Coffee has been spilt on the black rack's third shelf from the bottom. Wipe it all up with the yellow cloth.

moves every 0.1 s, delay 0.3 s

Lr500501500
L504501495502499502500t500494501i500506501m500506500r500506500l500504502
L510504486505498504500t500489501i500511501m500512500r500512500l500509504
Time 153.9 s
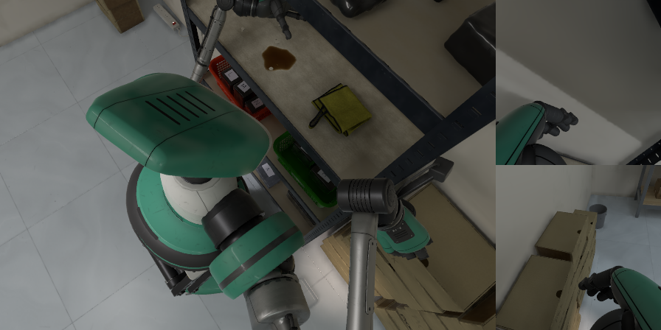C569 R578652283539581544552521417096t515488623i521606624m504606625r487607622l472604602e528626202 L536664415565513425424502435096t515512623i521394624m504394625r487393622l472396602e449723393

L516508477508496507500t500489501i500512501m500512500r500512500
L521510469511495510500t500494500i500505500m500505500r500505500
L524511465513495511500t500495500i500504500m500505500r500505500l501504502
L525511465513495511500t500495500i500502500m500501500
L525512465512494511500t500486501i500507501m500504500
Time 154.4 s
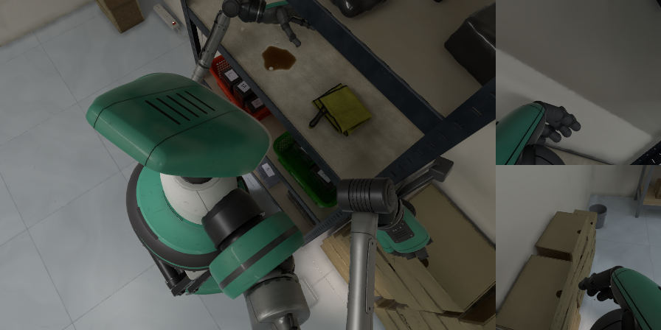C569 R578652283539581544552521417096t515488623i521606624m504606625r487607622l472604602e528626202 L543668406566527430427501431080t515501624i521406626m504406625r487406622l472404606e448723395

L525512465513494512500t500497500i500501500m500501500l500501501
L525512465513495512500t500502500m500502500
L525513465513495511500
L524515465513494511500
L524516465513494511500
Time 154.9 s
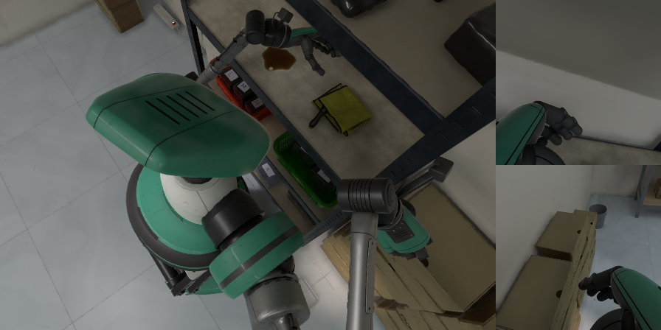C569 R578652283539581544552520417096t515488623i521606624m504606625r487607622l472604602e528626203 L558676387563559449435504424071t515495625i521410626m504409625r488409622l473407608e456717400

L521517469511495510500
L517517476510496509500
L512515483508497507500
L509513487505498505500
L505508492503499503500
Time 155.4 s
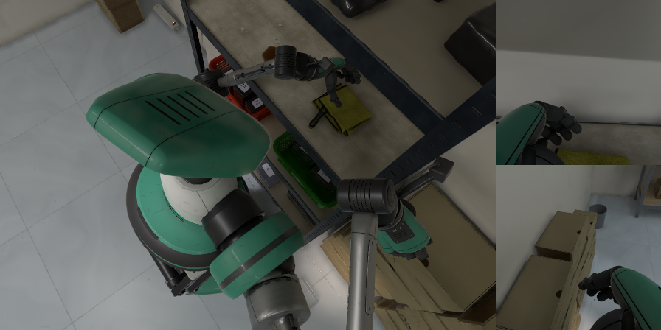C569 R578652283539581544552520417096t515488623i521606624m504606625r487607622l472604602e528626203 L569686372554578469441509419073t515497625i521409626m504409625r488409622l473408608e473711398

L502503497
hold
hold
hold
L499504500
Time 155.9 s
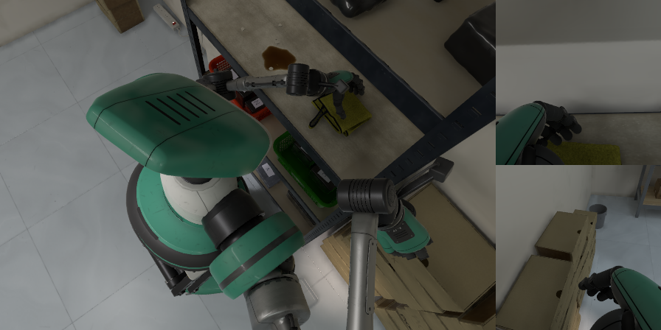C569 R578652283539581544552521417096t515488623i521606624m504606625r487607622l472604602e528626202 L571689370551581473442510419073t515497625i521409626m504409625r488409622l473408608e477710396

L498512500
L497516500
L498515500
L499512500
L500510500
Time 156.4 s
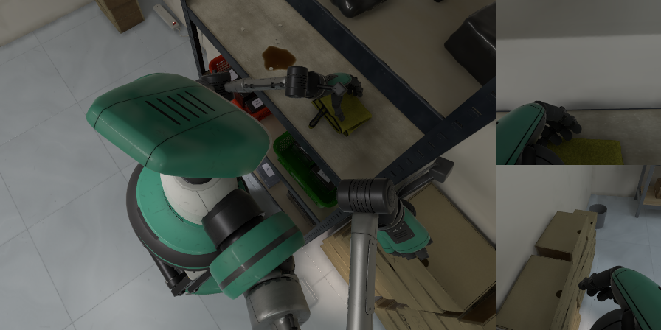C569 R578652283539581545552521417096t515488623i521606624m504606625r487607622l472604602e528626202 L570694370552581473442510419073t515497625i521409626m504409625r488409622l473408608e474712396

L500507500
hold
L501504500
Lt498501500l498499500
Lr498502501
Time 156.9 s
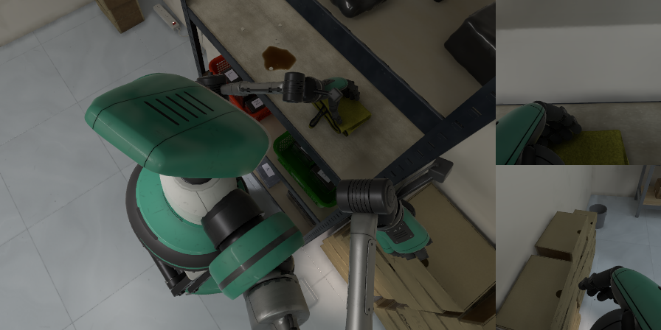C569 R578652283539581545552521417096t515488623i521606624m504606625r487607622l472604602e528626202 L570697370552581474442511419073t516497625i521409626m504409625r489408621l473408608e472714396

Ll498498499
Ll499500500
Lt499495500i500505500m500506500r499507500l500506501
Lt499489500i500511500m500512500r499512500l500511501
Li500511500m500512500l499512501
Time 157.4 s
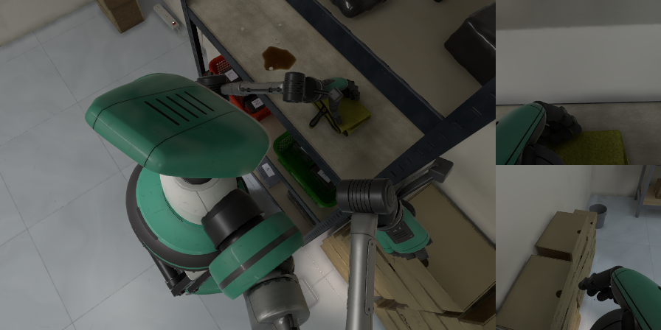C569 R578652283539581545552521417096t515488623i521606624m504606625r487607622l472604602e528626202 L570696370552581474442511419073t516497625i521409626m504409625r488408622l473408608e472714396

L500503499t499490500i500511500m500511500r499512500
L500504499t499492500i500505500m500505500r499505500l499502499
Lt499498500i500504500m500504500r499505500l499503500
Lt499497500r499504500
Lt499500500m500501500r499506500l499505500
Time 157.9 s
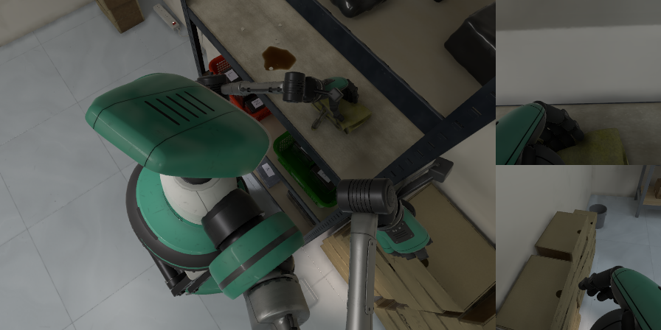C569 R578652283539581545552521417096t515488623i521606624m504606625r487607622l472604602e528626202 L570696370552581474442511419047t516485625i521423626m504423625r488420621l473419609e472713396

Lt500487498i500507499m500504499r499509500l499508500
L501503499t501477495i500513497m500507498r499509500l499508500
Lt502470491i500517496m500510497l499507500
L500504499t502474491i499515496m500510498r499507500l500507500
Li499512497m500509498r499507500l500507500
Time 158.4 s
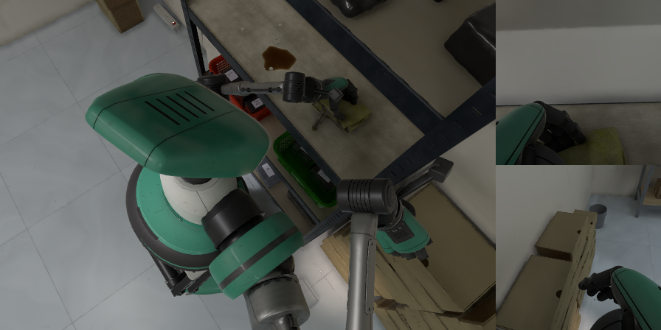C569 R578652283539581545552521417096t515488623i521606624m504606625r487607622l472604602e528626202 L570696370552581474442511419032t516475624i521430625m504427625r488427621l473425609e472713396

Lt501485495i499512497m500508499r499507500
Lt501484495i500513497m500508499r500507500l499506500
Lt501483494i500513497m501508499r500503499l499505500
Lt502482493i500514496m501509498r500503499l499506500
Lt502480492i500515495m501509497r500503499l499506500
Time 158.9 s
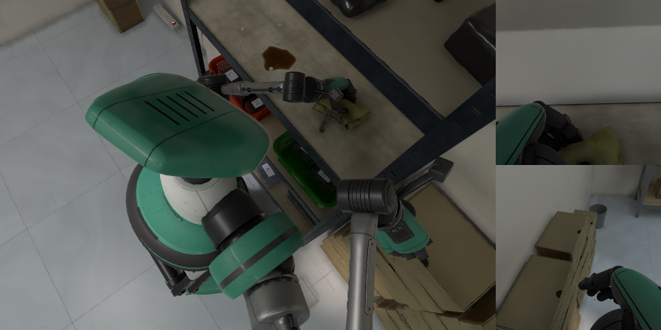C569 R578652283539581545552521417096t515488623i521606624m504606625r487607622l472604602e528626202 L570696370552581474442511419012t517463621i521437624m504435624r488435621l473433609e472713396

L500502500i499515495m500509497r500502500
L498492501499502501500i499515495m500509497l499504500
L493480504499505501500t501479491i499516495l499503500
L484471510499508501500m500510497r500502500l500503500
L474471515499509501500t502478491i499516495
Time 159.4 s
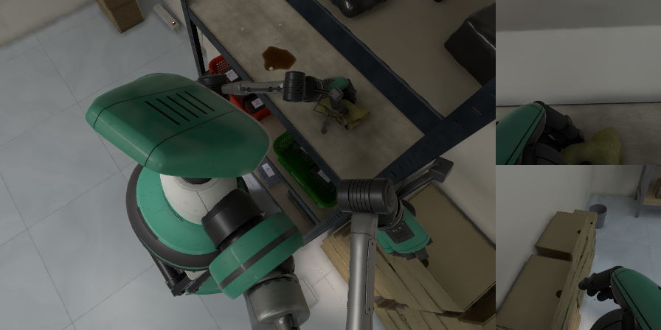C569 R578652283539581545552521417096t515488623i521606624m504606625r487607622l472604602e528626202 L569694370551582472440510420010t517463622i521439625m504437625r488436621l473439609e473713396

L465479518500510500500t501477490i499516494l500502500
L460489521500510500500t501476490i499516494m501510497r500502500l500502500
L458496522500511501500t501475489i500517493m501510496l500502500
L457499522500511501500i500517494
L457500522500510501500m501510496r500502500l500502500
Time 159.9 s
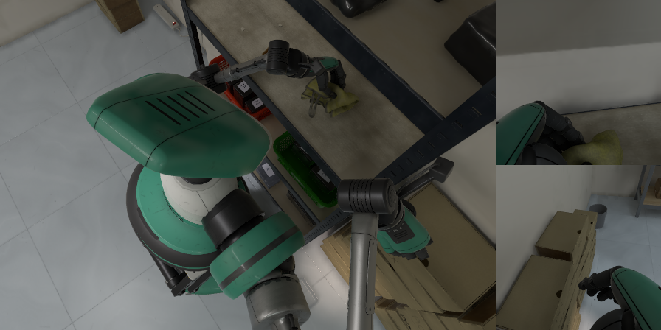C569 R578652283539581545552521417096t515488623i521606624m504606625r487607622l472604602e528626202 L552683378545582464428510432009t518463623i520440625m504439625r488438621l473442609e464711403

L457500522500510501500
L457502522500511501500t500474488i498517493
L459505521500510501500m500510496r500502499
L465509518500509501500l500501500
L473511515500508501500
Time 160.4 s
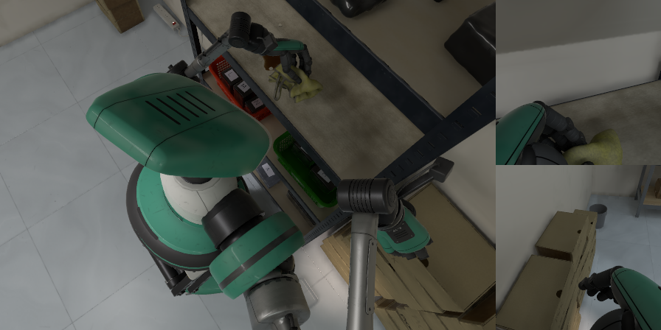C569 R578652283539581545552521417096t515488623i521606624m504606625r487607622l472604602e528626202 L529683389536583457416509447008t519464623i521442625m504440625r488440621l473444610e441714405

L480511511500506501500t500473488
L486509508500504501500
L493505504
Li499517494
L500500500l500501500
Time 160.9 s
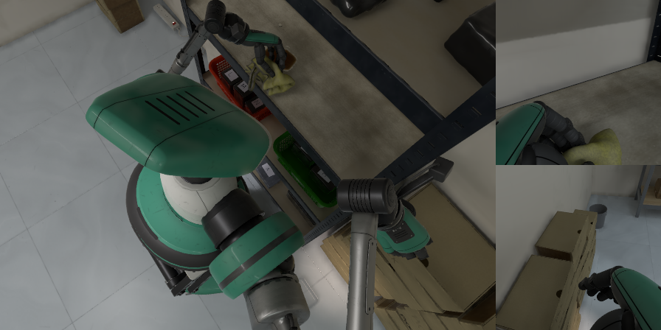C569 R578652283539581545552521417096t515488623i521606624m504606625r487607622l472604602e528626202 L517688395531583453411509456007t519464623i521442625m504441625r488441620l473445610e429718399

Lm501509496
Lt500472488i499518493m501510496
hold
L500503500
L499513500t500471487i500519493m501511496l500501500
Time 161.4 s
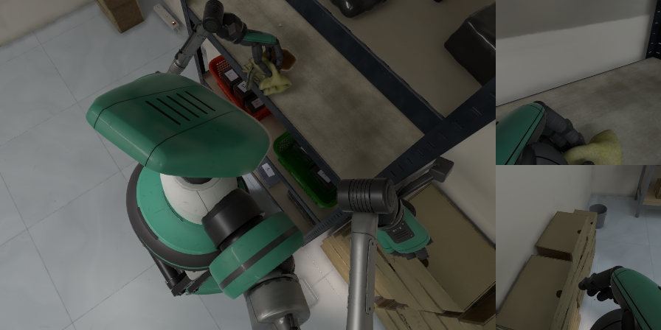C569 R578652283539581545552521417096t515488623i521606624m504606625r487607622l472604602e528626202 L517688395531583453410509456007t519464623i520442626m504441625r488441620l473446610e428718399

L499519501500501500500
L499517500i500519492l500502500
L501512502t500470486i499519492m500511495
L507504505
L513500510i499519492
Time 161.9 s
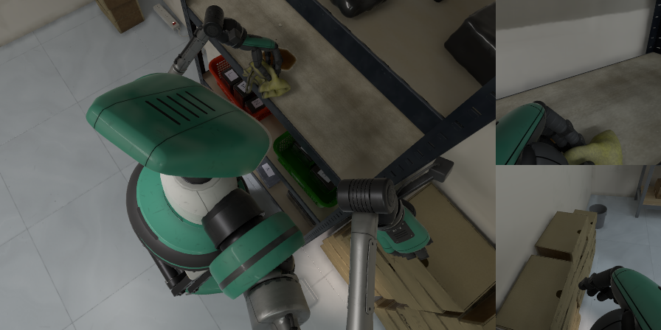C569 R578652283539581544552521417096t515488623i521606624m504606625r487607622l472604602e528626202 L516694395530583453410509457006t520464624i521443626m504442626r488441620l473447610e425721394

L520501515
L525502518500500500500m501511495l499500500
L526502519
L526502519
L527502519
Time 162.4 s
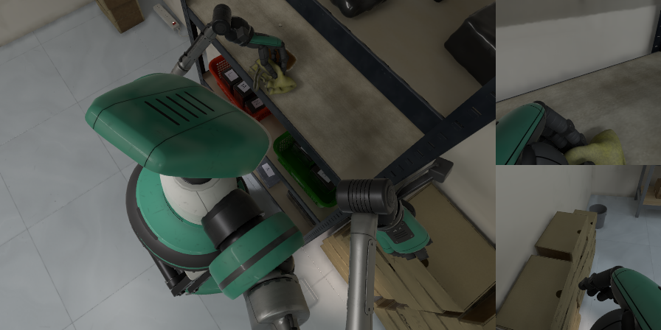C569 R578652283539581545552521417096t515488623i521606624m504606625r487607622l472604602e528626202 L524695401530583453410509457006t520464624i523444626m503443626r488442620l474449609e430719398

L527502519
L527502519
L522503521
L511503524
L497502524
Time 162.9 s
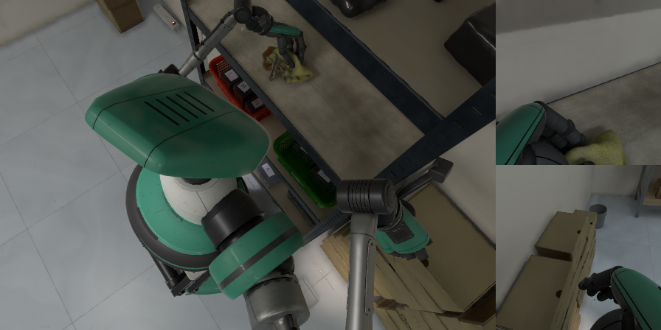C569 R578652283539581545552521417096t515488623i521606624m504606625r487607622l472604602e528626202 L537695411530583453410509457006t520464624i523444626m503443626r488443619l474450609e440714404

L484502517
L476503507
L473503494m501511495
L472503485
L473502481
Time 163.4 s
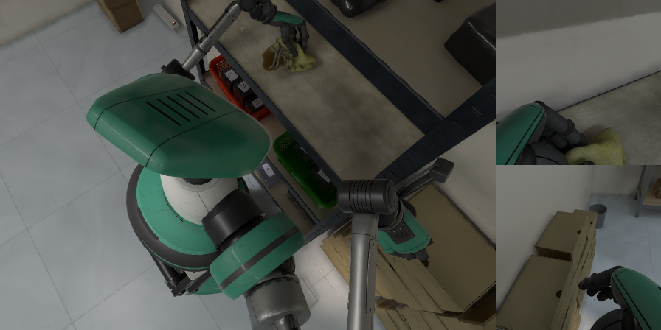C569 R578652283539581545552521417096t515488623i521606624m504606625r487607622l472604602e528626202 L535695420531583453410510457006t520464624i523444626m503443626r488442620l474449609e439713405

L474502480
L474503480
L473503480
L473502480
L473502483
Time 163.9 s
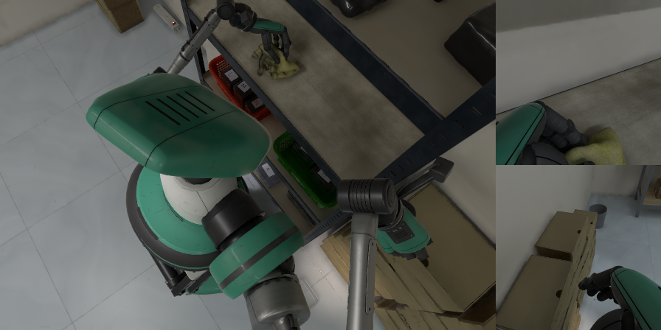C569 R578652283539581545552521417096t515488623i521606624m504606625r487607622l472604602e528626202 L521696411531583454410510457006t520464624i523444626m504443626r488441620l474448609e427717400

L473502489
L476503499
L484503513
L495503524
L508502527t499469486
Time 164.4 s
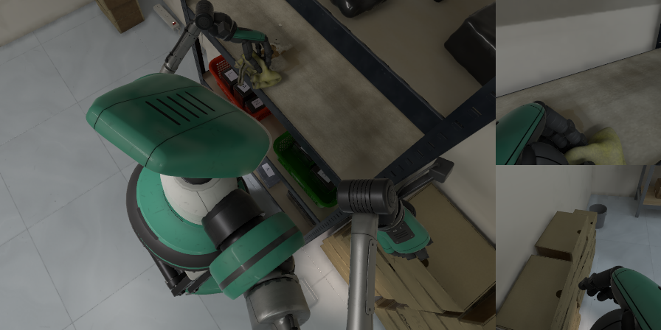C569 R578652283539581545552521417096t515488623i521606624m504606625r487607622l472604602e528626202 L508696405531583454410510457006t520464624i523444626m504443626r488441620l474448609e419721392

L519503525
L525503522
L527503520i497519492
L527503519
L527503519m501511495
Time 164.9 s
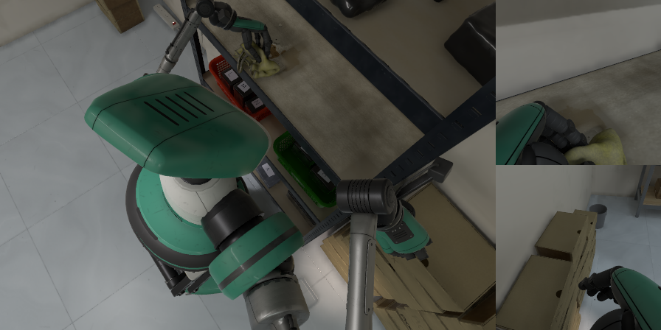C569 R578651283539581545552521417096t515488623i521606624m504606625r487607622l472604602e528626203 L512696416530583453410509457006t520464624i523444626m504443626r488443619l475450609e422716398

L527503520t499467485i492513494l497500501
L526503519m501510496
L523502516i492514494
L517503512i494516493l499500500
L510503507i495517492
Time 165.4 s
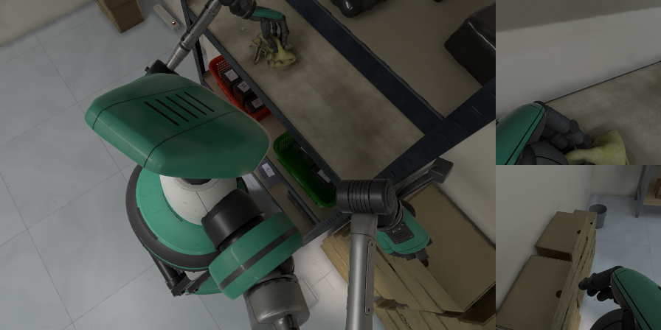C569 R578652283539581545552521417096t515488623i521606624m504606625r487607622l472604602e528626202 L527696427530583453410509457003t520464624i525446626m504444626r488443619l473450609e432711406

Li496519492m500511495l499500500
hold
hold
Lt498469485i492516493
L501502500t498468485l499500500
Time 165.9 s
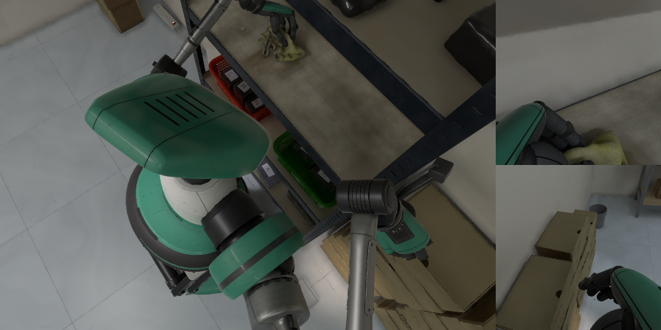C569 R578652283539581545552521417096t515488623i521606624m504606625r487607622l472604602e528626202 L530696430531583453410509457001t522463624i528448625m503446626r488443619l473451609e435710408

L502492497500498500500
L504480494500496500500i500520491
L510469485500494500500m502510495
L517464475500492500500
L522472464500491499500
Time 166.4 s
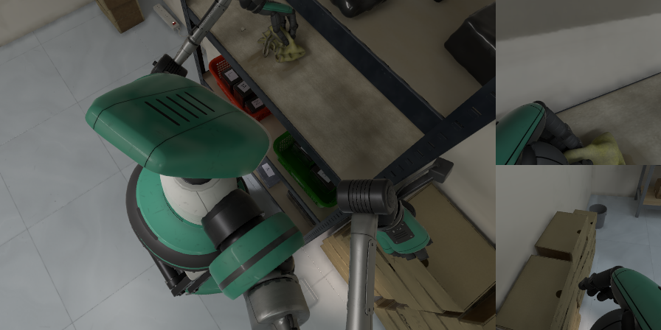C569 R578652283539581544552521417096t515488623i521606624m504606625r487607622l472604602e528626202 L531692428532583454411509455000t519460624i519445626m503446626r488442620l473451609e436709409

L526484457500491499500i492518492
L529493455500491499500
L530497455499491499500
L529499454499491499500
L529500453500492499500
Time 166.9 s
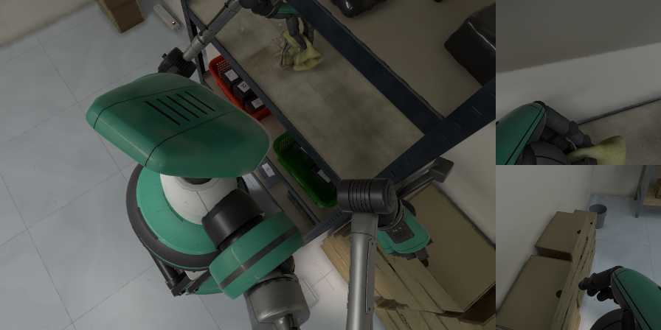C569 R578652283539581544552520417096t515488623i521606624m504606625r487607622l472604602e528626202 L543681410539583460420509441000t524461624i530447626m504449625r488442620l473451609e446705411

L529500454500492499500
L529501454500491499500
L528506455500491499500
L527512456500491499500
L520520466500492499500m501508496
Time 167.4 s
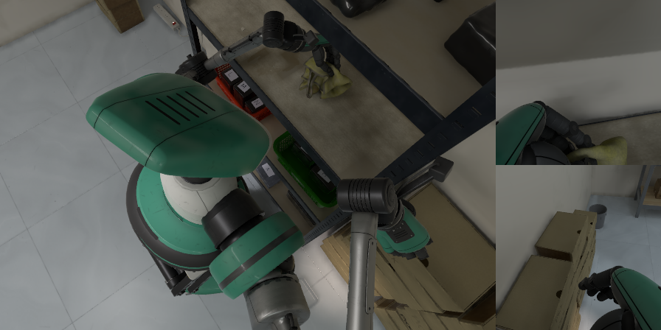C569 R578652283539581544552520417096t515488623i521606624m504606625r487607622l472604602e528626203 L560681386546582467431510429000t523461624i529447626m504449625r488442620l473451609e464706407

L512526479500494499500
L506527489500496499500
L504522493500497500500
L502512496500498500500
L501505498
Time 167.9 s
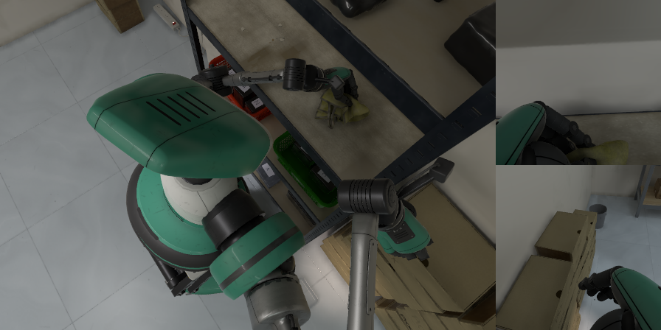C569 R578652283539581544552521417096t515488623i521606624m504606625r487607622l472604602e528626202 L569692371551581473441511420000t523461624i529446626m504448625r488442620l473451609e473710399

hold
hold
L498490502499502500500
L493476506499504500500
L481470514500507501500
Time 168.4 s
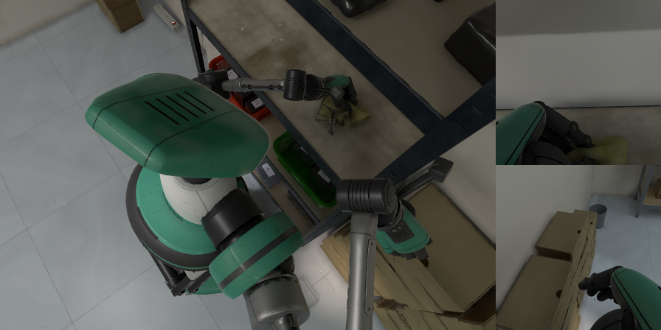C569 R578652283539581544552521417096t515488623i521606624m504606625r487607622l472604602e528626202 L570694370552581474442511419000t523461624i529446626m504448625r488442620l473451609e473711398

L468471522500508501500
L459480528500509500500
L454491531500509500500
L453498532500509501500
L453500531500509501500
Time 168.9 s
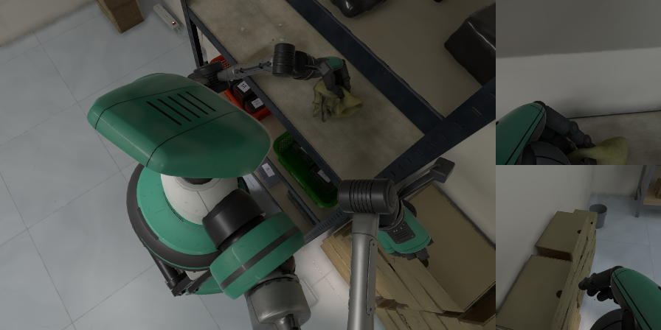C569 R578652283539581545552521417096t515488623i521606624m504606625r487607622l472604602e528626202 L555682380548582467432511428000t523461624i529447626m504448625r488442620l473451609e466708404

L453500531500509501500
L453500532500509501500
L453500532500510501500
L453501532500510501500
L453503531500509501500
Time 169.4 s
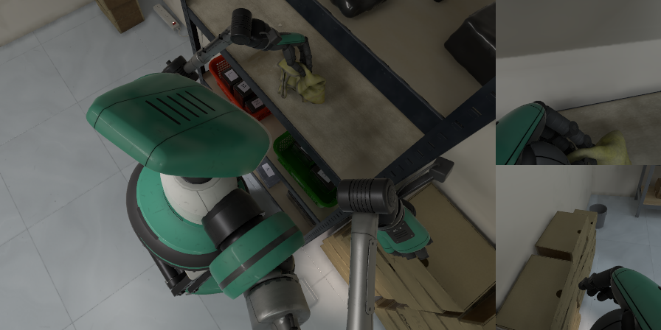C569 R578652283539581545552521417096t515488623i521606624m504606625r487607622l472604602e528626202 L530681396541582460421510440000t523461624i529447626m504449625r488442620l473451609e439711407

L454506530500509501500e479510485
L461510526500508501500e486511485
L470514520500507501500
L478515515500505501500
L484512511500504501500
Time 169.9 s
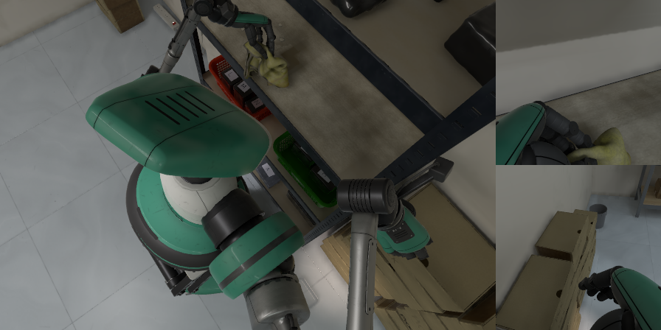C569 R578651283539581545552521417096t515488623i521606624m504606625r487607622l472604602e528626202 L509684409535582455413510451000t523461624i529447626m504450624r488442620l473451609e425716400

L492507505
hold
hold
L500500500
hold
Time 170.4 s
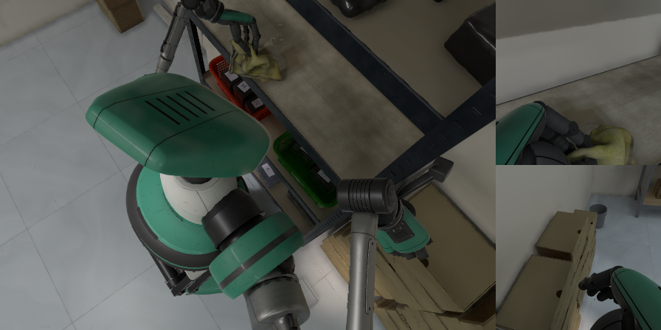C569 R578652283539581545552521417096t515488623i521606624m504606625r487607622l472604602e528626202 L501689414531582453411509456000t523461624i529447626m504450624r488442620l473451609e422718396

hold
hold
hold
hold
hold
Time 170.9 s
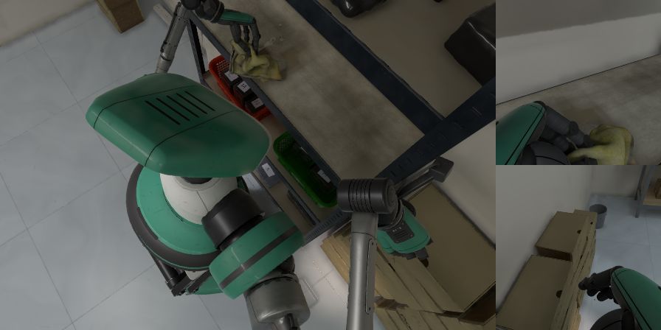C569 R578652283539581544552521417096t515488623i521606624m504606625r487607622l472604602e528626202 L501689414531583453410509456000t523461624i529447626m504450624r488442620l473451609e422718396

hold
hold
hold
hold
hold
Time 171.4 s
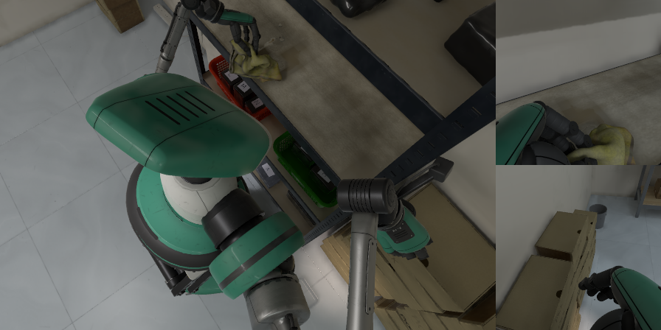C569 R578652283539581544552521417096t515488623i521606624m504606625r487607622l472604602e528626202 L501689414531583453410509456000t523461624i529447626m504450624r488442620l473451609e422718396

hold
hold
hold
hold
hold
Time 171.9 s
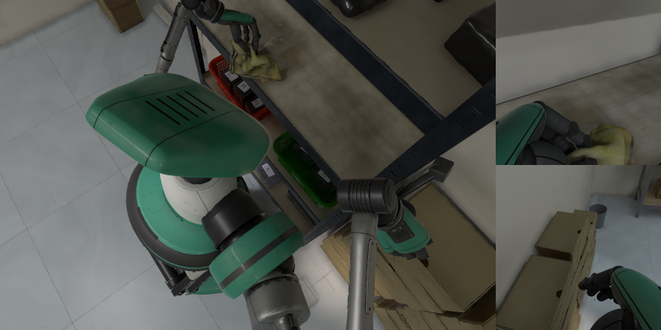C569 R578652283539581545552521417096t515488623i521606624m504606625r487607622l472604602e528626202 L501689414531583453410509456000t523461624i529447626m504450624r488442620l473451609e422718396

hold
hold
hold
hold
hold
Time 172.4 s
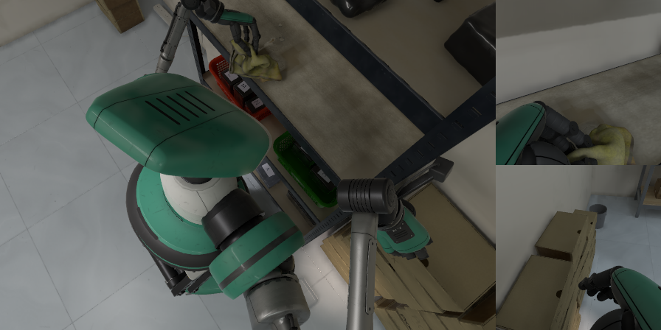C569 R578652283539581545552521417096t515488623i521606624m504606625r487607622l472604602e528626202 L501689414531583453410509456000t523461624i529447626m504450624r488442620l473451609e422718396

hold
hold
hold
hold
hold
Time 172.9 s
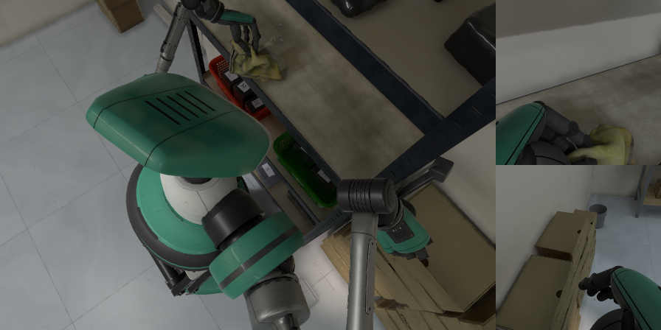C569 R578652283539581545552521417096t515488623i521606624m504606625r487607622l472604602e528626202 L501689414531583453410509456000t523461624i529447626m504450624r488442620l473451609e422718396

hold
hold
hold
hold
hold
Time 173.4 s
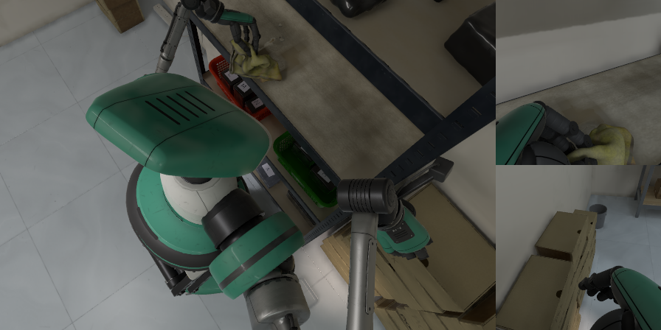C569 R578652283539581545552521417096t515488623i521606624m504606625r487607622l472604602e528626202 L501689414531583453410509456000t523461624i529447626m504450624r488442620l473451609e422718396

hold
hold
L500502500
L499510501501501500500
L499517501
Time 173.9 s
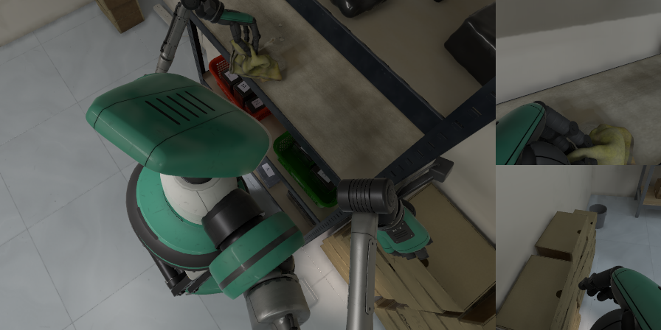C569 R578652283539581545552521417096t515488623i521606624m504606625r487607622l472604602e528626202 L501689414531583453410509456000t523461624i529447626m504450624r488442620l473451609e422718396

L499517500
L501512501501500500500
L505507506
L509504511
L515501518
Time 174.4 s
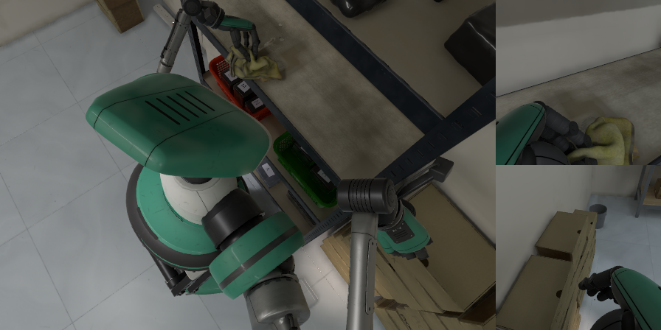C569 R578652283539581545552521417096t515488623i521606624m504606625r487607622l472604602e528626202 L501695414531583454410510457000t523461624i529447626m504450624r488442620l473451609e421721392

L519501523
L522502524
L523502523
L524502521
L525502520
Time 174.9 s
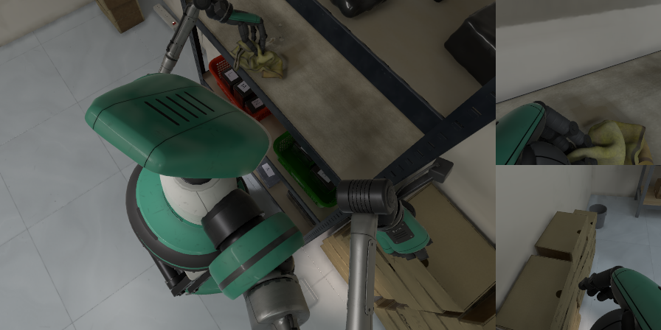C569 R578652283539581545552521417096t515488623i521606624m504606625r487607622l472604602e528626202 L509696423531583454410509457000t524461624i529447626m504450624r488442620l473451609e425717398

L526502520
L526502520
L527502519
L527503515
L527503504
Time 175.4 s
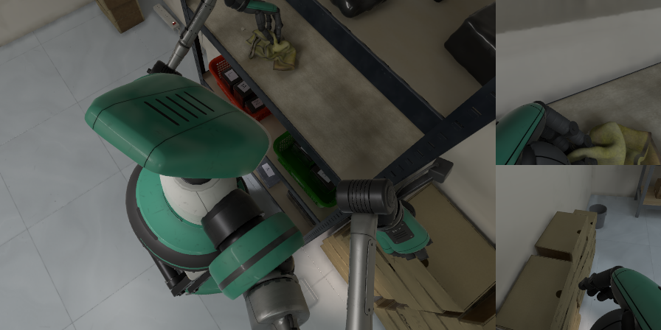C569 R578652283539581545552521417096t515488623i521606624m504606625r487607622l472604602e528626202 L522696434531583454410509457000t524461624i529447626m504450624r488442620l473451609e433711406

L527502492
L525503483
L523503478
L522503476
L522503476
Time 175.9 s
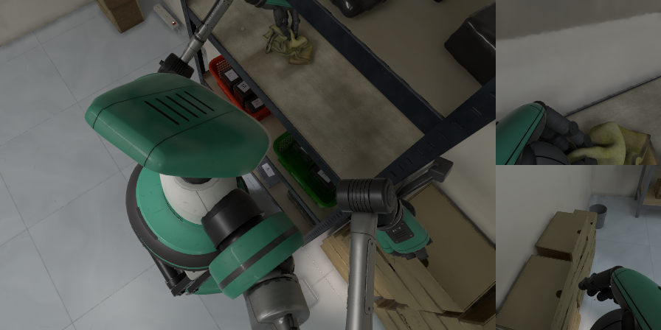C569 R578652283539581544552520417096t515488623i521606624m504606625r487607622l472604602e528626202 L535696434531583454410510457000t523461624i529447626m504450624r488442620l473451609e442709409

L520503479
L516503483
L509503489
hold
hold
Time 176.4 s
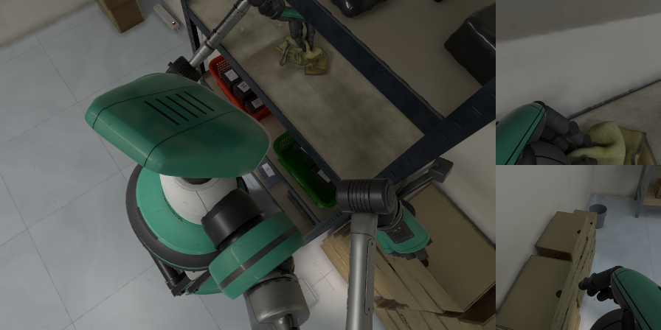C569 R578652283539581544552521417096t515488623i521606624m504606625r487607622l472604602e528626202 L545696424531583454410510457000t523461624i529447626m504450624r488442620l473451609e448711407

L501503499
L501503499500501501500
L501500498500500501500
L503489495500498500500
L505477490500495500500
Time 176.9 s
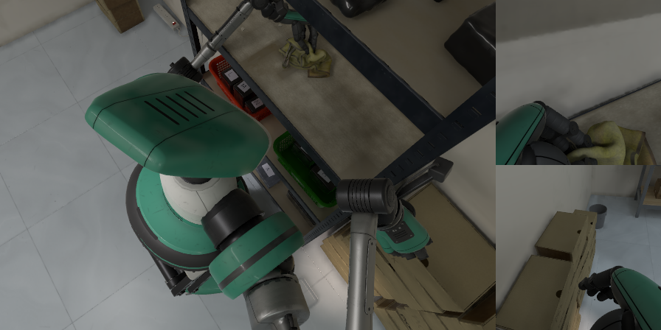C569 R578652283539581545552521417096t515488623i521606624m504606625r487607622l472604602e528626202 L546696423531583454410510457000t524461624i529447626m504450624r488442620l473451609e448711407

L508466481500492499500
L512464471499491499500
L516474461499490499500
L519486455500490499500
L520495451500490499500
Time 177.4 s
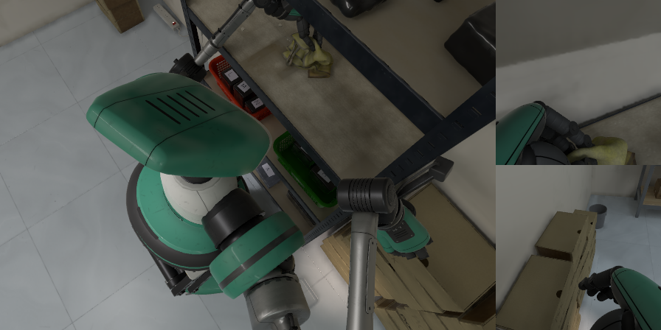C569 R578652283539581544552520417096t515488623i521606624m504606625r487607622l472604602e528626202 L550684415536583457415510448000t523461624i529447626m504450624r488442620l473451609e453708409

L521498450499490499500
L520500450499490499500
L520501451500491499500
L519508452500491499500
L518515456499490500500
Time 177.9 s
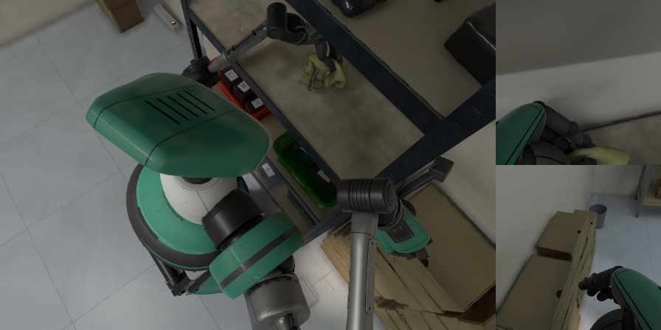C569 R578652283539581544552520417096t515488623i521606624m504606625r487607622l472604602e528626203 L561681390545582464427510432000t523461624i529446626m504449625r488442620l473451609e466708404

L513523468499491500500
L507527481500493499500
L503525489500495499500
L502518494500497500500
L501510497
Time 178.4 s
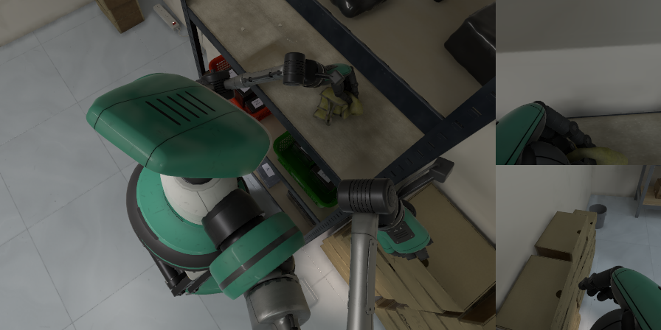C569 R578652283539581544552521417096t515488623i521606624m504606625r487607622l472604602e528626202 L569691370551581472440511421000t522460624i529446626m504448625r488442620l473451609e474712396

hold
hold
hold
hold
hold
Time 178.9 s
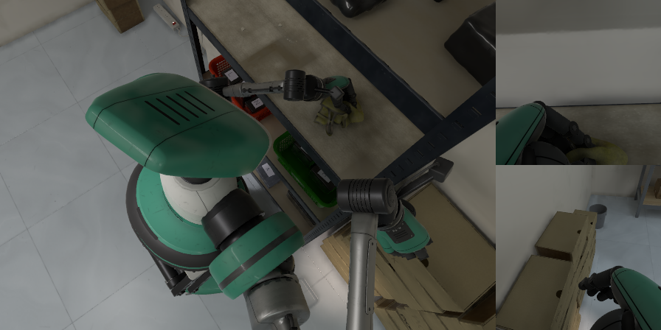C569 R578652283539581545552521417096t515488623i521606624m504606625r487607622l472604602e528626202 L570695369552581473441511420000t522460624i529446626m504448625r488442620l473451609e473714394

hold
Lt496477489i491513494m500504497r499497501l498496501
Lt494498498i493499499m500490500r499489502l497485502
Lt494519501i495482500m500482501r500486502l497475501
Lt496525501i497479499m500479500r500482501l500476500
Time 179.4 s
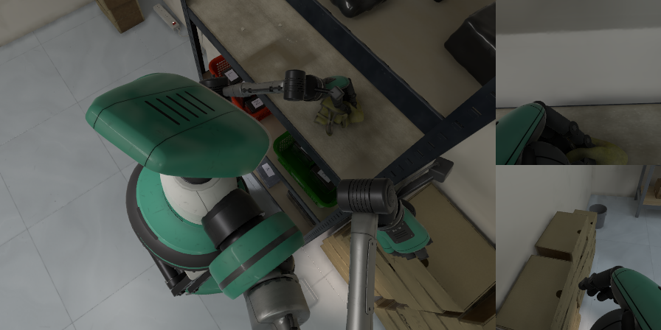C569 R578652283539581545552521417096t515488623i521606624m504606625r487607622l472604602e528626202 L570695369551581473441511420000t520460624i526445626m504447625r488441620l472449610e473714394

Lt497527500i498478498m500481499r500486500l502481498
Lt499513500i497484498m500483499r500489499l503486497
Lt500503500i499495500m500488500l503489497
Li500501501l501496499
L499492499499501499500t500504500i501498501m500490500r500493500l500499501
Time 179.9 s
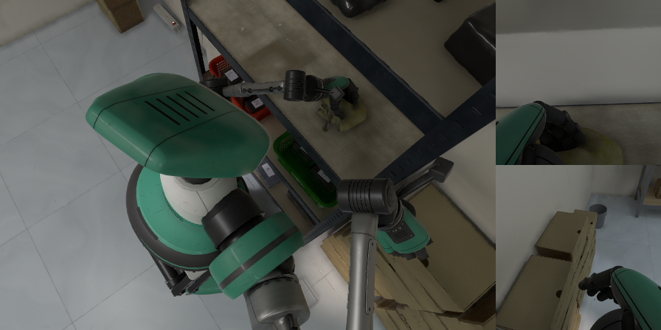C569 R578652283539581545552521417096t515488623i521606624m504606625r487607622l472604602e528626202 L570695369551582473441511420049t515486624i521421625m504422624r488420621l473421609e473714394

L497480499498503499500t500502500i501500500m500494500r500496500l498499502
L491469500498506498500t500507500i500494500m500490500r500495500l499496501
L484462503497508497500t500503500i500498500m500503501r500502500l499496500
L474466510497509497500t500508500i500492500m500500501r500497501l500495499e493493513
L465476516497510498500t500503500i500497500m500505501r500501501l500499500e480499515
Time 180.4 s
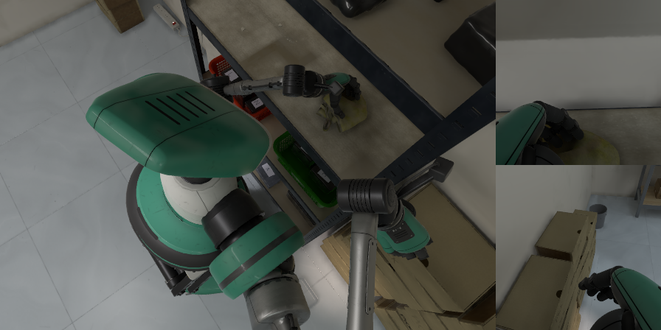C569 R578652283539581545552521417096t515488623i521606624m504606625r487607622l472604602e528626202 L568687369551580469438510422059t515488624i521419625m504410624r488413621l473413609e475712395

L460485521497510498500t500507500i500492500m500496500r500494500l500497499
L458490523497509497500t500502500i500498500m500500499r500499500l500499500
L462493521497508497500t500507500i500494500m500494500r500493500l500494498
L468494517497507498500t500502500i500499500m500499500r500499500l500498499
L476496513498506499500t500506500i500495500m500494500r500495500l500496498
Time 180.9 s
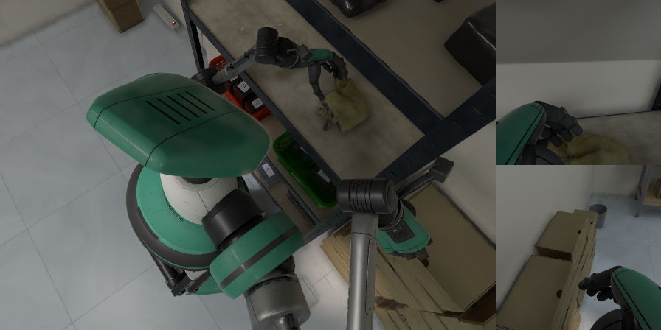C569 R578652283539581545552521417096t515488623i521606624m504606625r487607622l472604602e528626202 L550675377549575457426510433072t515496625i521410626m504410625r488409622l473408608e464713401

L482497510499504500500
L489498507499502500500
Lm500499500
hold
hold
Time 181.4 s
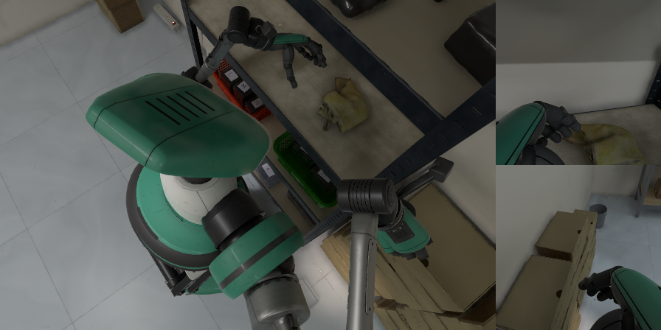C569 R578652283539581545552521417096t515488623i521606624m504606625r487607622l472604602e528626202 L537673383547573450421510440083t515502625i521405626m504404625r488404622l473407608e455716401

hold
hold
hold
hold
hold
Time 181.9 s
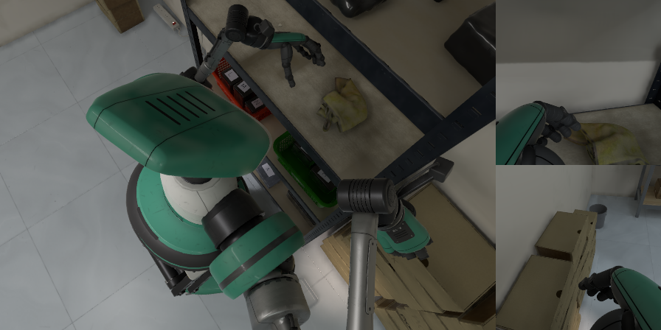C569 R578652283539581545552521417096t515488623i521606624m504606625r487607622l472604602e528626202 L537673383547573450421509440084t515503625i521405626m504404625r488404622l473407608e455716401

hold
hold
hold
hold
hold
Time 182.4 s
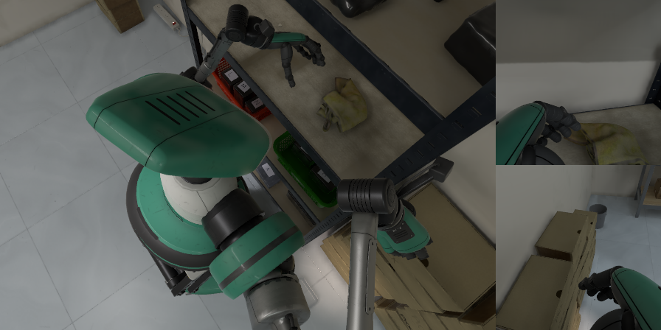C569 R578652283539581544552521417096t515488623i521606624m504606625r487607622l472604602e528626202 L537673383547573450421509440084t515503625i521405626m504404625r488404622l473407608e455716401

hold
hold
hold
hold
hold
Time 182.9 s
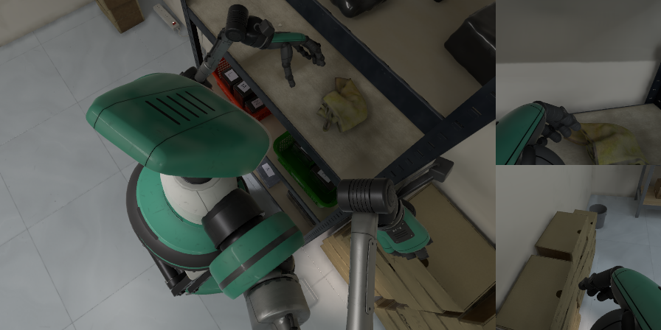C569 R578652283539581545552521417096t515488623i521606624m504606625r487607622l472604602e528626202 L537673383547573450421509440084t515503625i521405626m504404625r488404622l473407608e455716401

done
